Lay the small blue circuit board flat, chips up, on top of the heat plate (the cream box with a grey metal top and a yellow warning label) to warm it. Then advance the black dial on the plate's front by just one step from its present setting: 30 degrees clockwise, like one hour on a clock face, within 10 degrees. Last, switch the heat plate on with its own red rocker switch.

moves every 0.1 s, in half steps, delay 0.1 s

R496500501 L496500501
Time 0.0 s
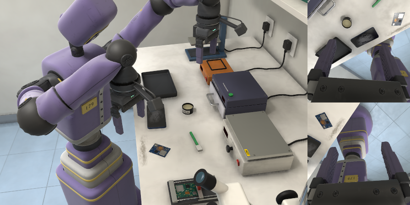C536 R475613387500600500438500422068e427591371 L530604450500600500438500422068e497573494

L497498503
L500496510499496498500
L504496525499488498500
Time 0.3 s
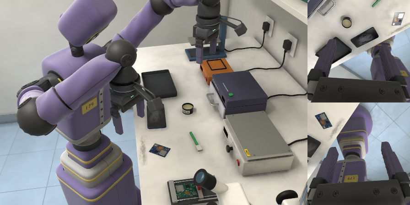C536 R475613387500600500438500422068e427591371 L530604450500600500438500422068e497573494

R498498501 L508496542499482496500
L514494558496476495500
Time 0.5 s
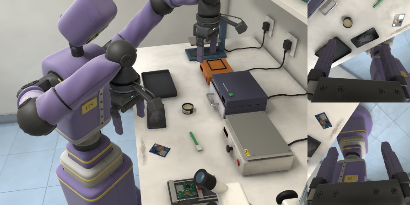C536 R475614387500600500438500422068e427591371 L531604453500600499441500419068e497573496

L514498571495470497500e490506542
L512504582496466498500e485508548
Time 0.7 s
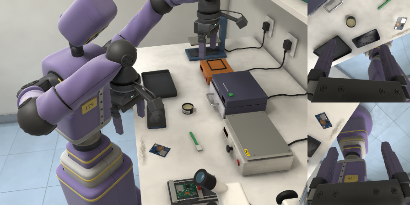C536 R475613387500600500438500422068e428591371 L533603459502600498449499414068e497574501

L510512589494462499500e487518557
L504524592491458502500e489530563
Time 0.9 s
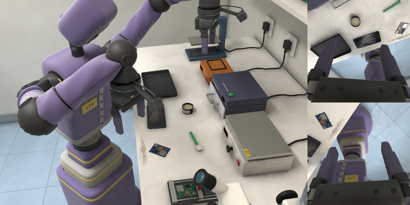C536 R475613387500600500438500422068e428591371 L535604468503600496460498408068e495575507

L499540588488458507500e489542563
L495556576487462513500e491554559
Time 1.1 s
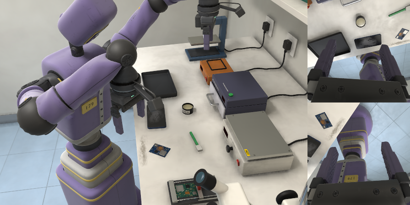C536 R475613387500600500438500422068e428591371 L536606478503600493475494403068e493578515

L489570560487466516500e497564554
L483582537484470518500e501574546
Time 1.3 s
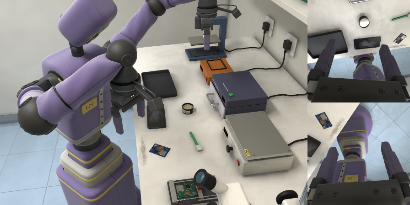C536 R475613387500600500438500422068e428591371 L536613487500599487490487401068e492585522

L479590506484478521500e509582531
L476590473486488521500e518586513
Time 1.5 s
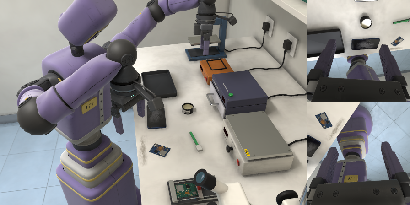C536 R475613387500600500438500422068e428591371 L535622491495598480503481402068e491594528

L469584443488498520500e530588496
L465572418488508517500e539588479
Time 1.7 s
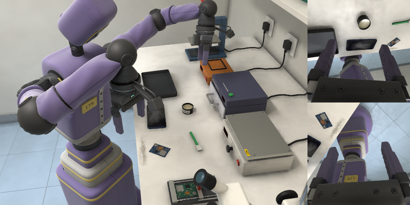C536 R475613387500600500438500422068e428591371 L533632488488596474509475404068e493603530

L460554396490516510500e547580457
L453536381494522505500e552566437
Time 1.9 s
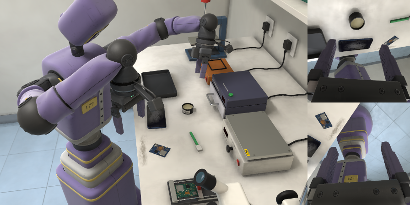C536 R475613387500600500438500422068e427591371 L529640479481594471509472404068e497612528

L448514375497526497500e556548419
L444498376500528490500e552524412
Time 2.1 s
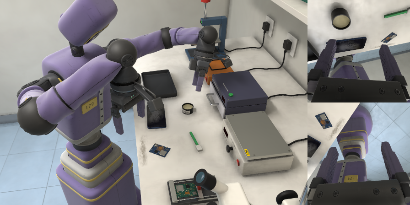C536 R475613387500600500438500422068e428591371 L524645466476593470502470405068e502619522

L440486384502528483500e547502406
L439478395504526476500e539486405
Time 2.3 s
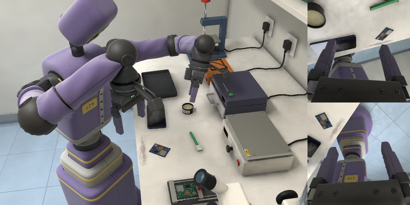C536 R475613387500600500438500422068e428591371 L519645452476594474490471405068e508622512

L437474409505522471500e530470409
R496500501 L440474425505520468500e519460412
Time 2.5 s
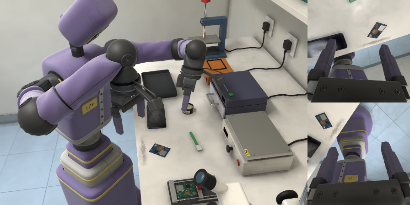C536 R475613387500600500438500422068e428591371 L512643440483596478478474406068e512620502

L445474439504520466500e510452420
L451476452502516465500e502450429
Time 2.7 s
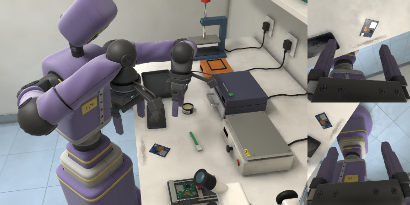C536 R475613387500600500438500422068e428591371 L505641432493598481468480407068e515616492

L458480464504512466500e497452438
L467484475502510470500e493456449
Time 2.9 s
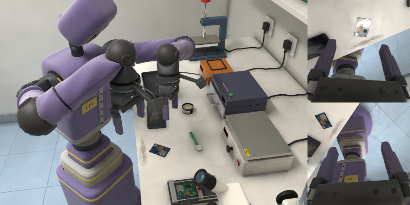C536 R475614387500600500438500422068e427591371 L500638426506598483460487409068e515610484

L475488482501510473500e490462462
L480490488501508479500e490468472
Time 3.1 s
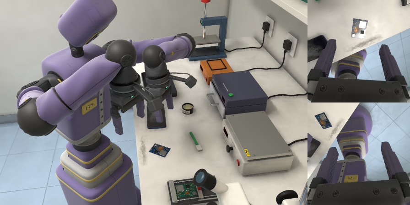C536 R475613386500600500438500422068e428591371 L496637423517597484455493411068e514605479

L487492493500504484500e492478481
L492494496500502490500e494488487
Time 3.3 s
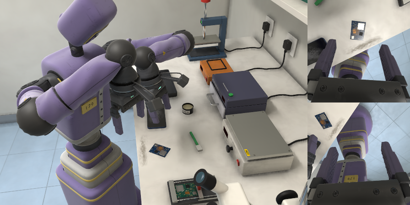C536 R475613387500600500438500422068e427591371 L494636422525595484452498412068e512600475

Le497496493
hold
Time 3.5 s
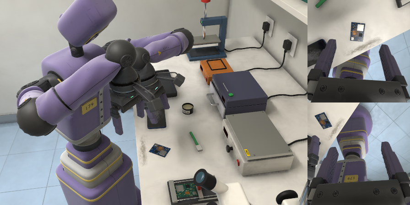C536 R475613386500600500438500422068e428591371 L494635421529594483451500413068e512599474

L498500501500500500500
hold
hold
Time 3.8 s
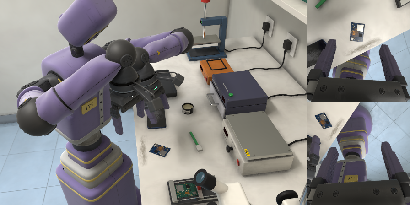C536 R475613387500600500438500422068e428591371 L494635421529594483451500413068e512598473

hold
L497498503
L495496504
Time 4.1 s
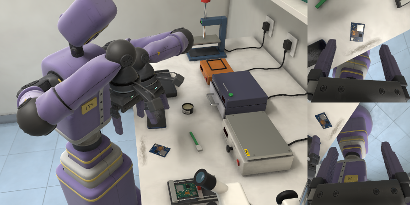C536 R475613386500600500438500422068e428591371 L494635421529594483451500413068e512598473

hold
hold
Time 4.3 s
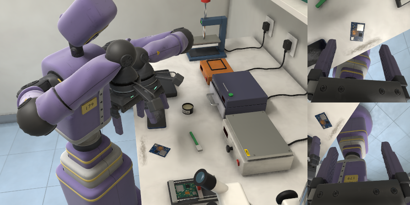C536 R475613386500600500438500422068e427591371 L493635421530594483451500413068e512598473

hold
L489512506500500500490
L478528510
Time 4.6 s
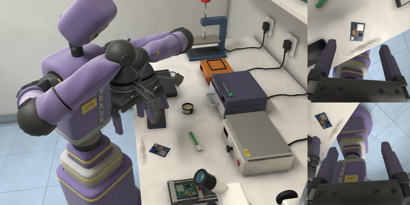C536 R475613386500600500438500422068e428591371 L493635421529594483451500413068e512598473

L466550515
L460572517500498500500
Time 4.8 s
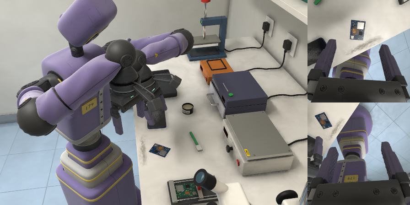C536 R475613387500600500438500422068e428591371 L491638422530594483451500413067e512599473

L466584515
L477584513
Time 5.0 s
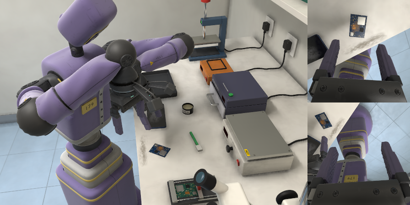C536 R475613387500600500438500422068e428591371 L487646424530594484452500412058e512603470

L488564510
L495542507
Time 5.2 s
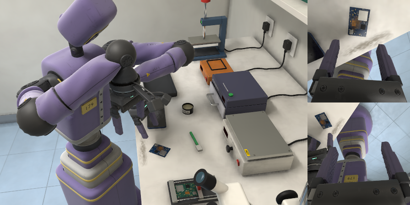C536 R475613386500600500438500422068e428591371 L485656425530594484452500412058e512609469

L498520504
hold
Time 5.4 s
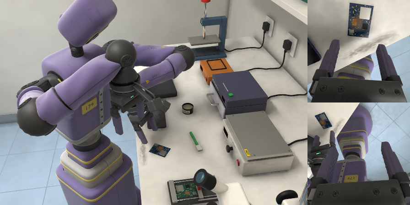C536 R475613386500600500438500422068e428591371 L484661425530594484452500412058e513612468

hold
L505504496
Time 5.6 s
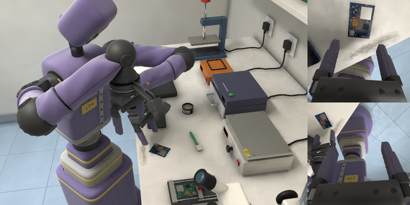C536 R475613387500600500438500422068e428591371 L484662426530594484452500412058e513613468

L514514492e502502506
L523526487
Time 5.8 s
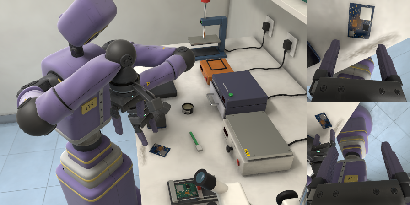C536 R475613386500600500438500422068e428591371 L485662425530594484452500412058e513613469

L529532485
L524532488
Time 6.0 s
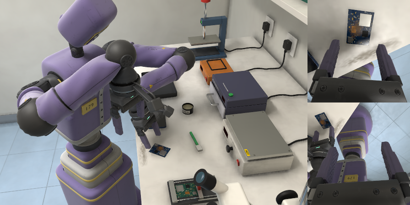C536 R475613386500600500438500422068e428591371 L487665423530594484452500412058e513614469

L518528493
L507520497
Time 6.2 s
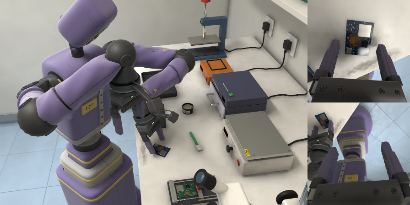C536 R475613386500600500438500422068e428591371 L490669422530594484452500412058e513616470

L502510499
hold
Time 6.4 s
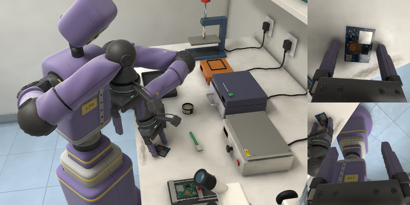C536 R475613387500600500438500422068e428591371 L492672421530594484452500412058e513618470

L498504501
hold
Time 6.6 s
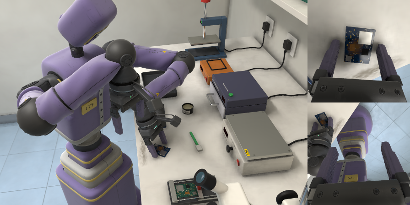C536 R475613387500600500438500422068e428591371 L492672421530594484452500412058e513618470

hold
L498504501500500500460
L498504501500500500460
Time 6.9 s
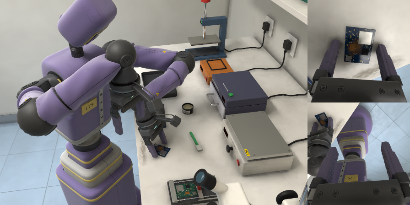C536 R475613387500600500438500422068e428591371 L492672421530594484452500412058e513618470

L498504501500500500460
L500504500500500500460
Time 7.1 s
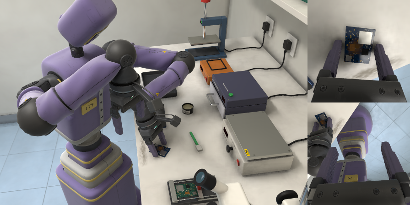C536 R475613387500600500438500422068e428591371 L491672421530594484452500412044e513618470

L500504500500500500490
L498504501500500500490
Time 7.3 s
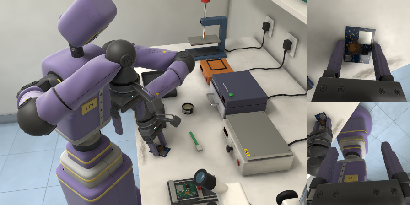C536 R475613386500600500438500422068e428591371 L492672421530594484452500412043e513618470

L500502503500498500490
L501490502
L505472503
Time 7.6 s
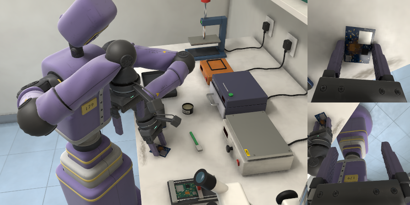C536 R475614386500600500438500422068e428591371 L492672421530594484453500412043e513618470

L519450505500496500500
L538436506499490498500
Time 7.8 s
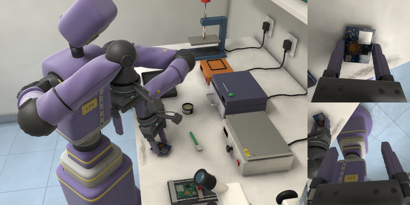C536 R475613386500600500438500422068e428591371 L493668421530594484453500412043e513616471

L559440506499484498500
L579448509500480500500
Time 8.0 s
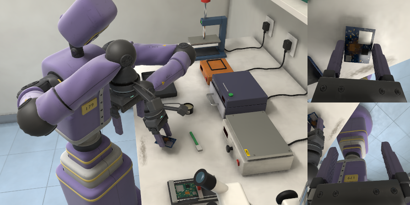C536 R475613386500600500438500422068e428591371 L498661422531594485457500410043e514612474

L588454511500478500500e501478533
L591458511500476497500e499476524
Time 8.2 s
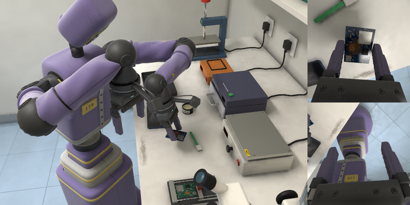C536 R475613387500600500438500422068e428591371 L508655422531594488465500406043e515610479

L593462510500476497500
L596466510499476498500
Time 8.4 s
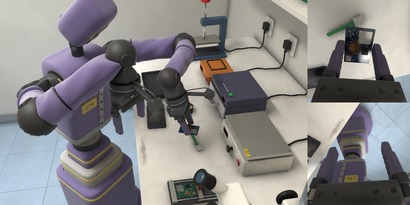C536 R475613387500600500438500422068e427591371 L518651423532594491473500404043e514607482

L597474512499474498500
L598482511500474497500
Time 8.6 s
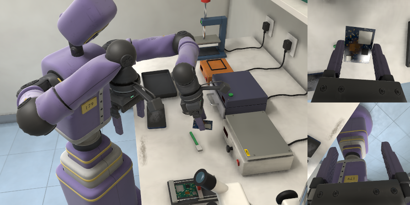C536 R475613387500600500438500422068e427591371 L529648424533594494482499402043e514606484

L598490511500474497500
L596498510500474497500
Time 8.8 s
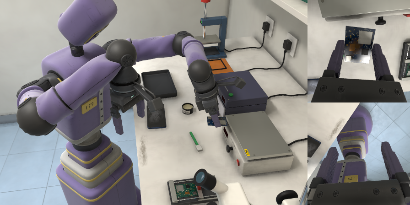C536 R475613387500600500438500422068e427591371 L540646425533594497492500400043e514606483

L584510509500476497500
L567520507500480497500
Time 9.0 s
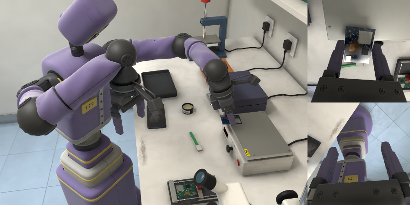C536 R475613387500600500438500422068e427591371 L551646426533595501502500400043e514606480

L543524506502486496500
L521524504
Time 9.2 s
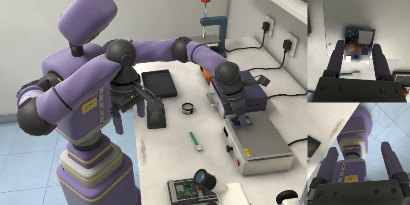C536 R475613387500600500438500422068e427591371 L558649427533594503509500400043e514607475

L505518503500498497500
L497510503
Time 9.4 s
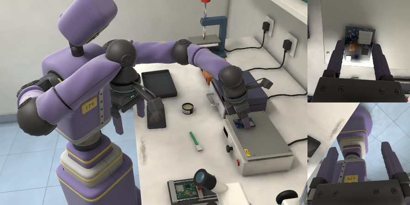C536 R475613387500600500438500422068e427591371 L560652427534594504511500401043e514609474

L496502501
hold
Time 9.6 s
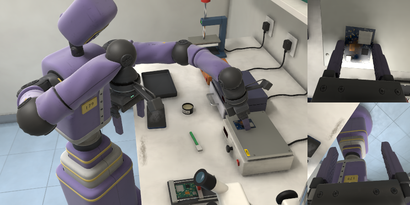C536 R475613387500600500438500422068e427591371 L560652427534594504511500401043e514609474

hold
hold
L497500503500500500515
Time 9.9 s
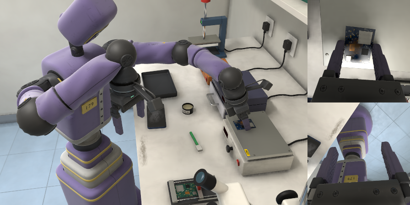C536 R475613387500600500438500422068e427591371 L560652427534594504511500401043e514609474

L497500503500500500513
hold
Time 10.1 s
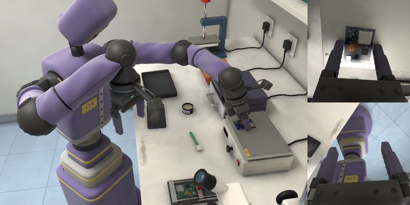C536 R475613387500600500438500422068e427591371 L560652427534594504511500401054e514609474

hold
L494496502
L490488500499500498500
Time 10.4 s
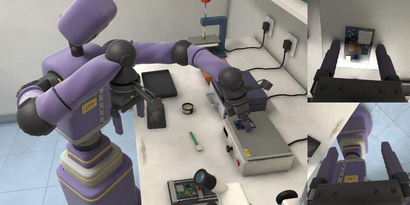C536 R475613387500600500438500422068e427591371 L560652427534594504511500401056e514609473

L478480492493500498500
L462474479487500497500
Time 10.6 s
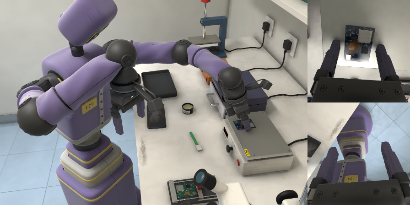C536 R475613387500600500438500422068e427591371 L559651427534594504511500401056e514609474

L447478466483500495500e501490504
L434492456477498493500e502498506
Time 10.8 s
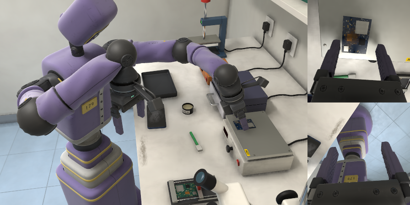C536 R475613387500600500438500422068e427591371 L556649425535593499511495401056e514608476

L433510451472498491500e502510509
L438530455471500493500
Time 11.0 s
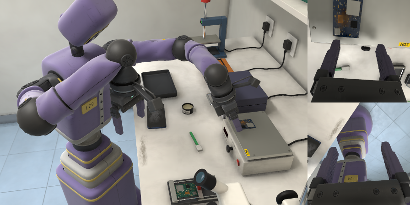C536 R475613387500600500438500422068e427591371 L549648420538592492512486402056e514607478

L450548463472500494484
L466562476475500494500
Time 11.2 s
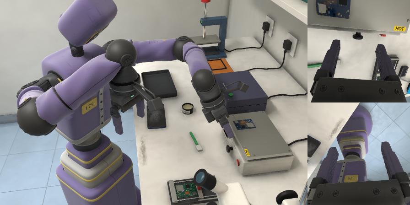C536 R475613387500600500438500422068e427591371 L542651414541589482511475404056e514609479

L480560488482500497500
L489544496489500499500
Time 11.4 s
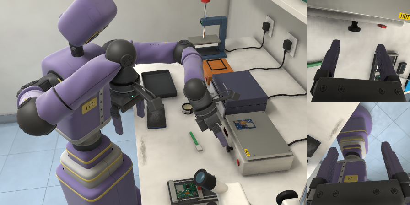C536 R475613387500600500438500422068e427591371 L539658412544586474511466406054e515614480

L494526499494500499500
hold
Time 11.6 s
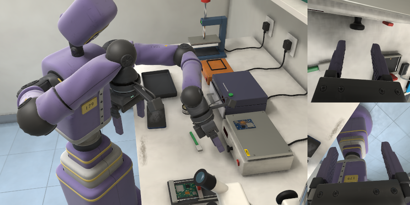C536 R475613387500600500438500422068e427591371 L538663411544585470511462408040e515617481

hold
hold
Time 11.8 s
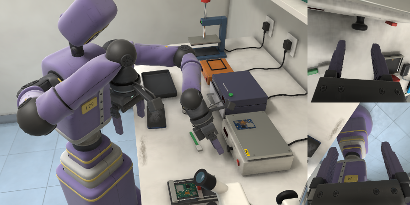C536 R475613387500600500438500422068e427591371 L538664411544584470511461408040e515618481

L507502502
L518506503499502498500
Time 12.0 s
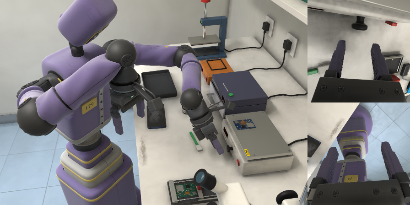C536 R475613387500600500438500422068e427591371 L538664411544584469511461408040e515618481

L525508503
L529506505
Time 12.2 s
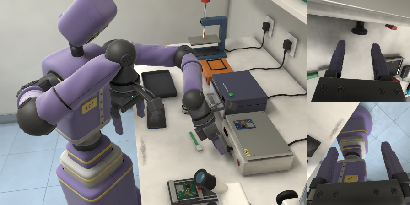C536 R475613387500600500438500422068e427591371 L540665411544584469510461408040e515618482

L524504504
L514500504
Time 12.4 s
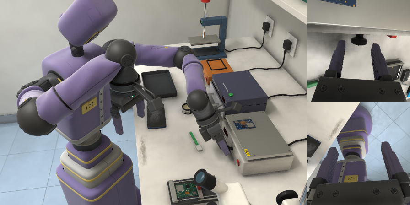C536 R475613387500600500438500422068e427591371 L543666411544584469510461409040e515619482

L504498502
hold
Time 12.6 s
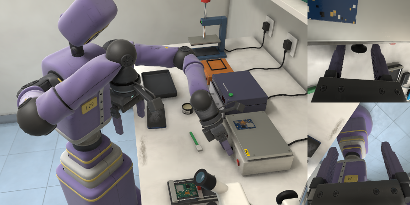C536 R475613387500600500438500422068e427591371 L545666411544584469510461409040e515619482

hold
L497498503500500500460
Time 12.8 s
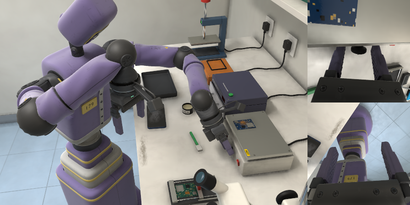C536 R475613387500600500438500422068e427591371 L546666411544584469510461409040e515619482

hold
hold
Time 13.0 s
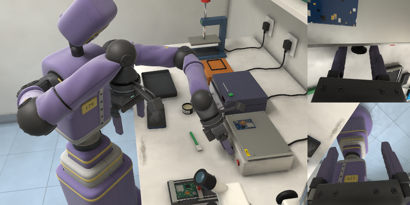C536 R475613387500600500438500422068e427591371 L546666412544584469510461409027e515619482

hold
hold
L496500501508500501500
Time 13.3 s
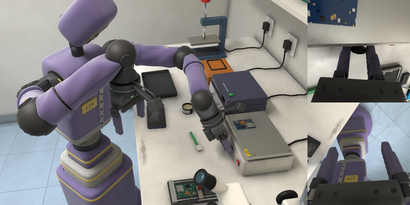C536 R475613387500600500438500422068e427591371 L546666411544584469510461409023e515619482

L497500503517500502500
L497500503525500503500
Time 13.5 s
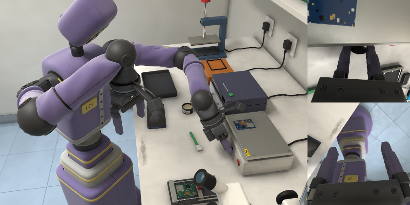C536 R475613387500600500438500422068e427591371 L546666411544585471510463408023e515619481

L497500503532500502500
L497500503535500502500e488486438
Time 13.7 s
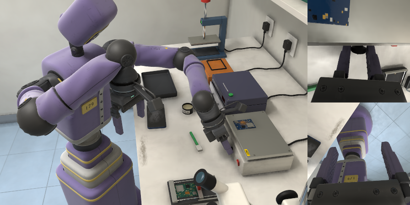C536 R475613387500600500438500422068e427591371 L546666412543588479510472404023e514618477

L497500503535500505500
L498500504534500504500
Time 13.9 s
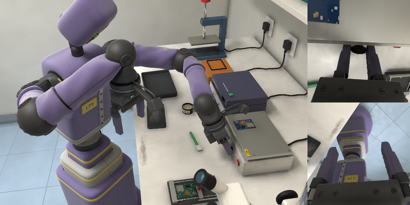C536 R475613387500600500438500422068e427591371 L545666412542590491510486402023e513616471

L498500504530498502500
L497500503522498502500
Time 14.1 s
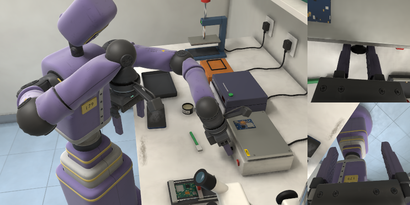C536 R475613387500600500438500422068e427591371 L545666412540591503510499401023e511615465

L497500503514500502517
L497500503507500499500
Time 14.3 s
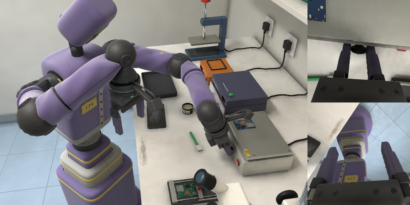C536 R475613387500600500438500422068e427591371 L545666412539591512511509401023e510615460

hold
hold
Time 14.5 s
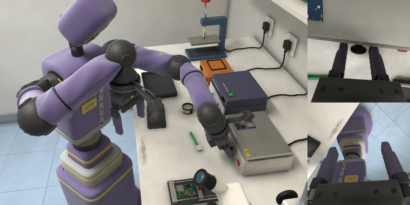C536 R475614386500600500438500422068e427591371 L545667412539591515510512401040e509615459

L495496504
L486496501499502498500
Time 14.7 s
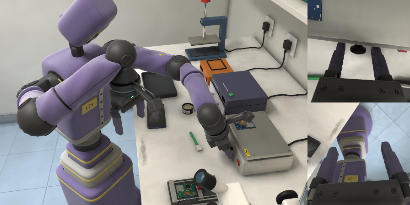C536 R475613386500600500438500422068e427591371 L545667412540591515510512401040e509615459

L473496499496506498500
L465494498495510497500
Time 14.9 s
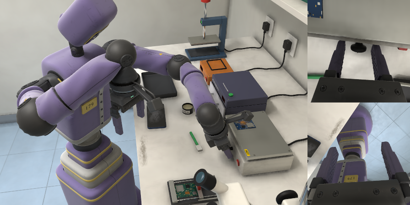C536 R475613386500600500438500422068e427591371 L544666412540590515510512401040e509615459

L464490493495512497500
L478492479493514495500
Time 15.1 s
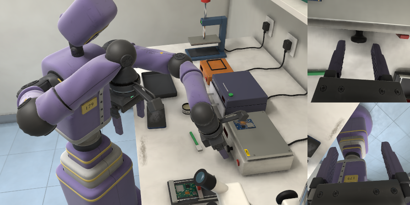C536 R475613386500600500438500422068e427591371 L541666411542590511506509401040e510614462

L496496463493514495460
L508496453493514495500
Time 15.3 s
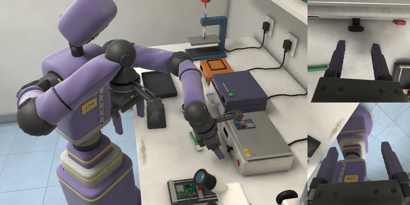C536 R475613387500600500438500422068e427591371 L538665409544589507501507400040e510614462

L514496450493516495500
L513496462492516493500
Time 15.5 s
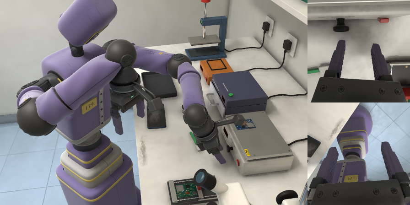C536 R475613386500600500438500422068e427591371 L539665404546589502496505400035e509615458

L510496477491516492500
L505496491493512495500
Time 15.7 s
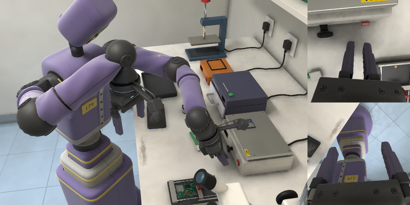C536 R475613386500600500438500422068e427591371 L541665399548588497490502401006e507615455

hold
L498498501
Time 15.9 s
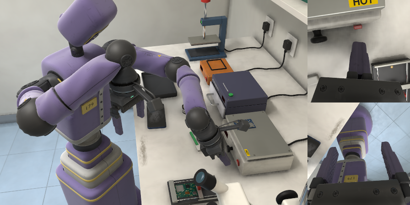C536 R475613386500600500438500422068e427591371 L542664397549587493485500401000e507615456

hold
hold
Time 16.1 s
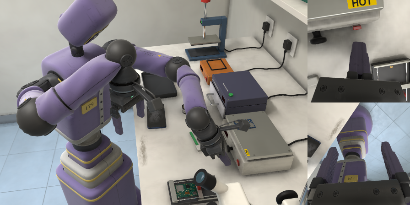C536 R475613386500600500438500422068e427591371 L542664397549587492485500401000e507615456

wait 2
L497498505
hold
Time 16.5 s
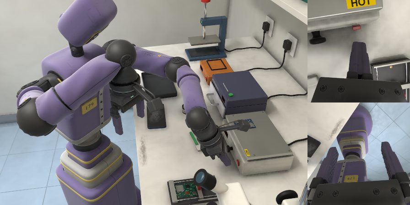C536 R475613386500600500438500422068e427591371 L542664397549587492485500401000e507615456

hold
hold
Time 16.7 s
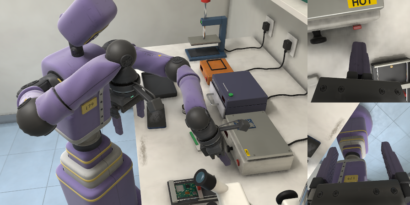C536 R475613386500600500438500422068e427591371 L542664397549587492485500401000e508615456

L504498505
L511498504
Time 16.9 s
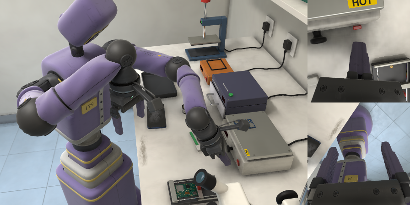C536 R475613386500600500438500422068e427591371 L542664397549587492485500401000e508615456

L515498506
L518498506
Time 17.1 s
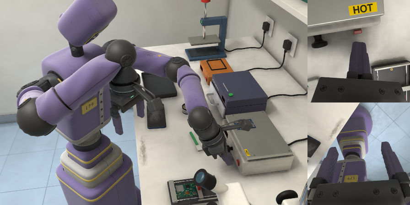C536 R475613386500600500438500422068e427591371 L544664397549587492485500401000e507615456

L515496506
L509496505
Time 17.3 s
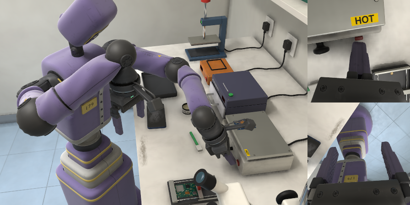C536 R475613386500600500438500422068e427591371 L546664398549587492485500401000e507616456

L507496505500500497500
L507498505
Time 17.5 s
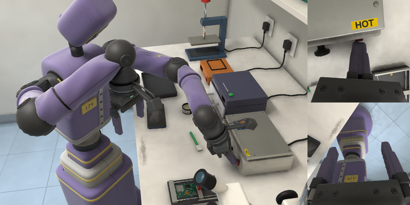C536 R475613386500600500438500422068e427591371 L547664398549587492485500401000e507616456

hold
L501500504
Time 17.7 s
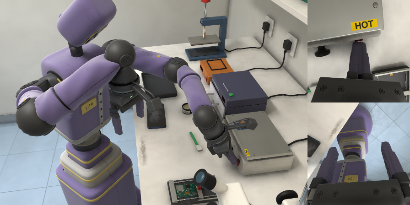C536 R475613386500600500438500422068e427591371 L547664398549587492484500401000e507616455

L494498505
L481494502
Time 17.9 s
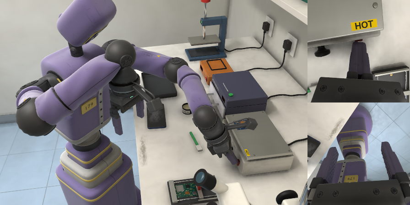C536 R475613386500600500438500422068e428591371 L547664398550587492485500401000e507616455

L460478499e499480498
L443462497500500500540e499472498
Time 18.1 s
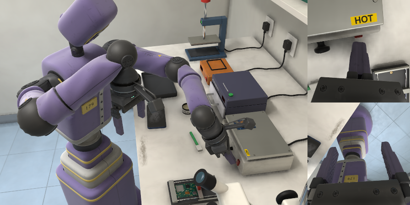C536 R476614386500600500438500422068e428591371 L544663397550586492485500401000e507615456

L439446498500500500540
L443438497500500500540
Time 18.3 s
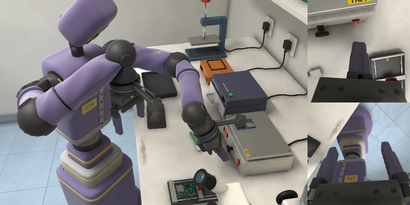C536 R475613386500600500438500422068e427591371 L538658397550586492485500401000e508612457

L458448498501500502540
L472466500501500502540
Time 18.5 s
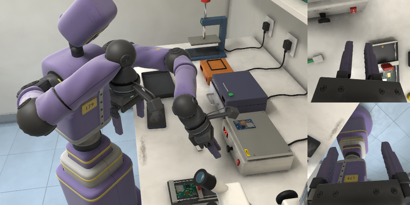C536 R475613386500600500438500422068e427591371 L532651396550586492484500401025e508608457

L486482501500500500536
hold
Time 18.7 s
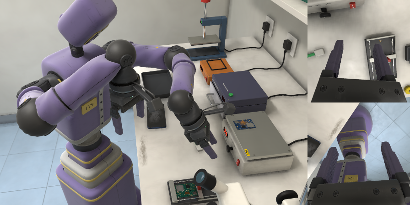C536 R475613386500600500438500422068e427591371 L530648396550586492485500401054e507606456

hold
hold
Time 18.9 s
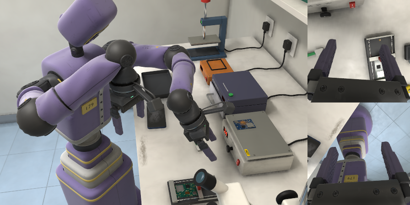C536 R475613386500600500438500422068e427591371 L530648396550586492485500401068e507606456

hold
hold
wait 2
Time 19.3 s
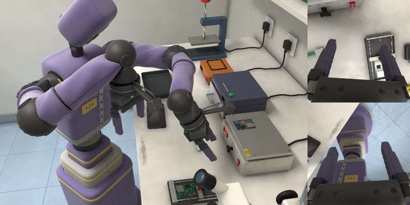C536 R475613386500600500438500422068e427591371 L530648396550586492484500401068e507606456

hold
hold
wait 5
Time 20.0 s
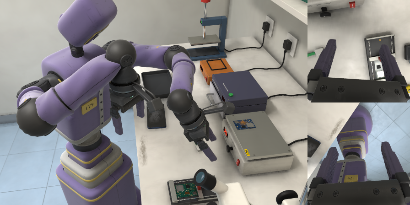C536 R475613386500600500438500422068e427591371 L530648396550586492484500401068e507606456

hold
hold
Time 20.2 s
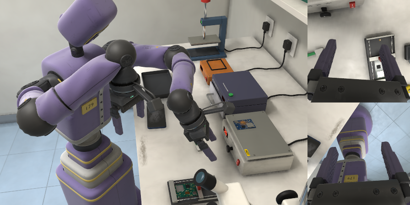C536 R475613386500600500438500422068e427591371 L530648396550586492484500401068e507606456

done
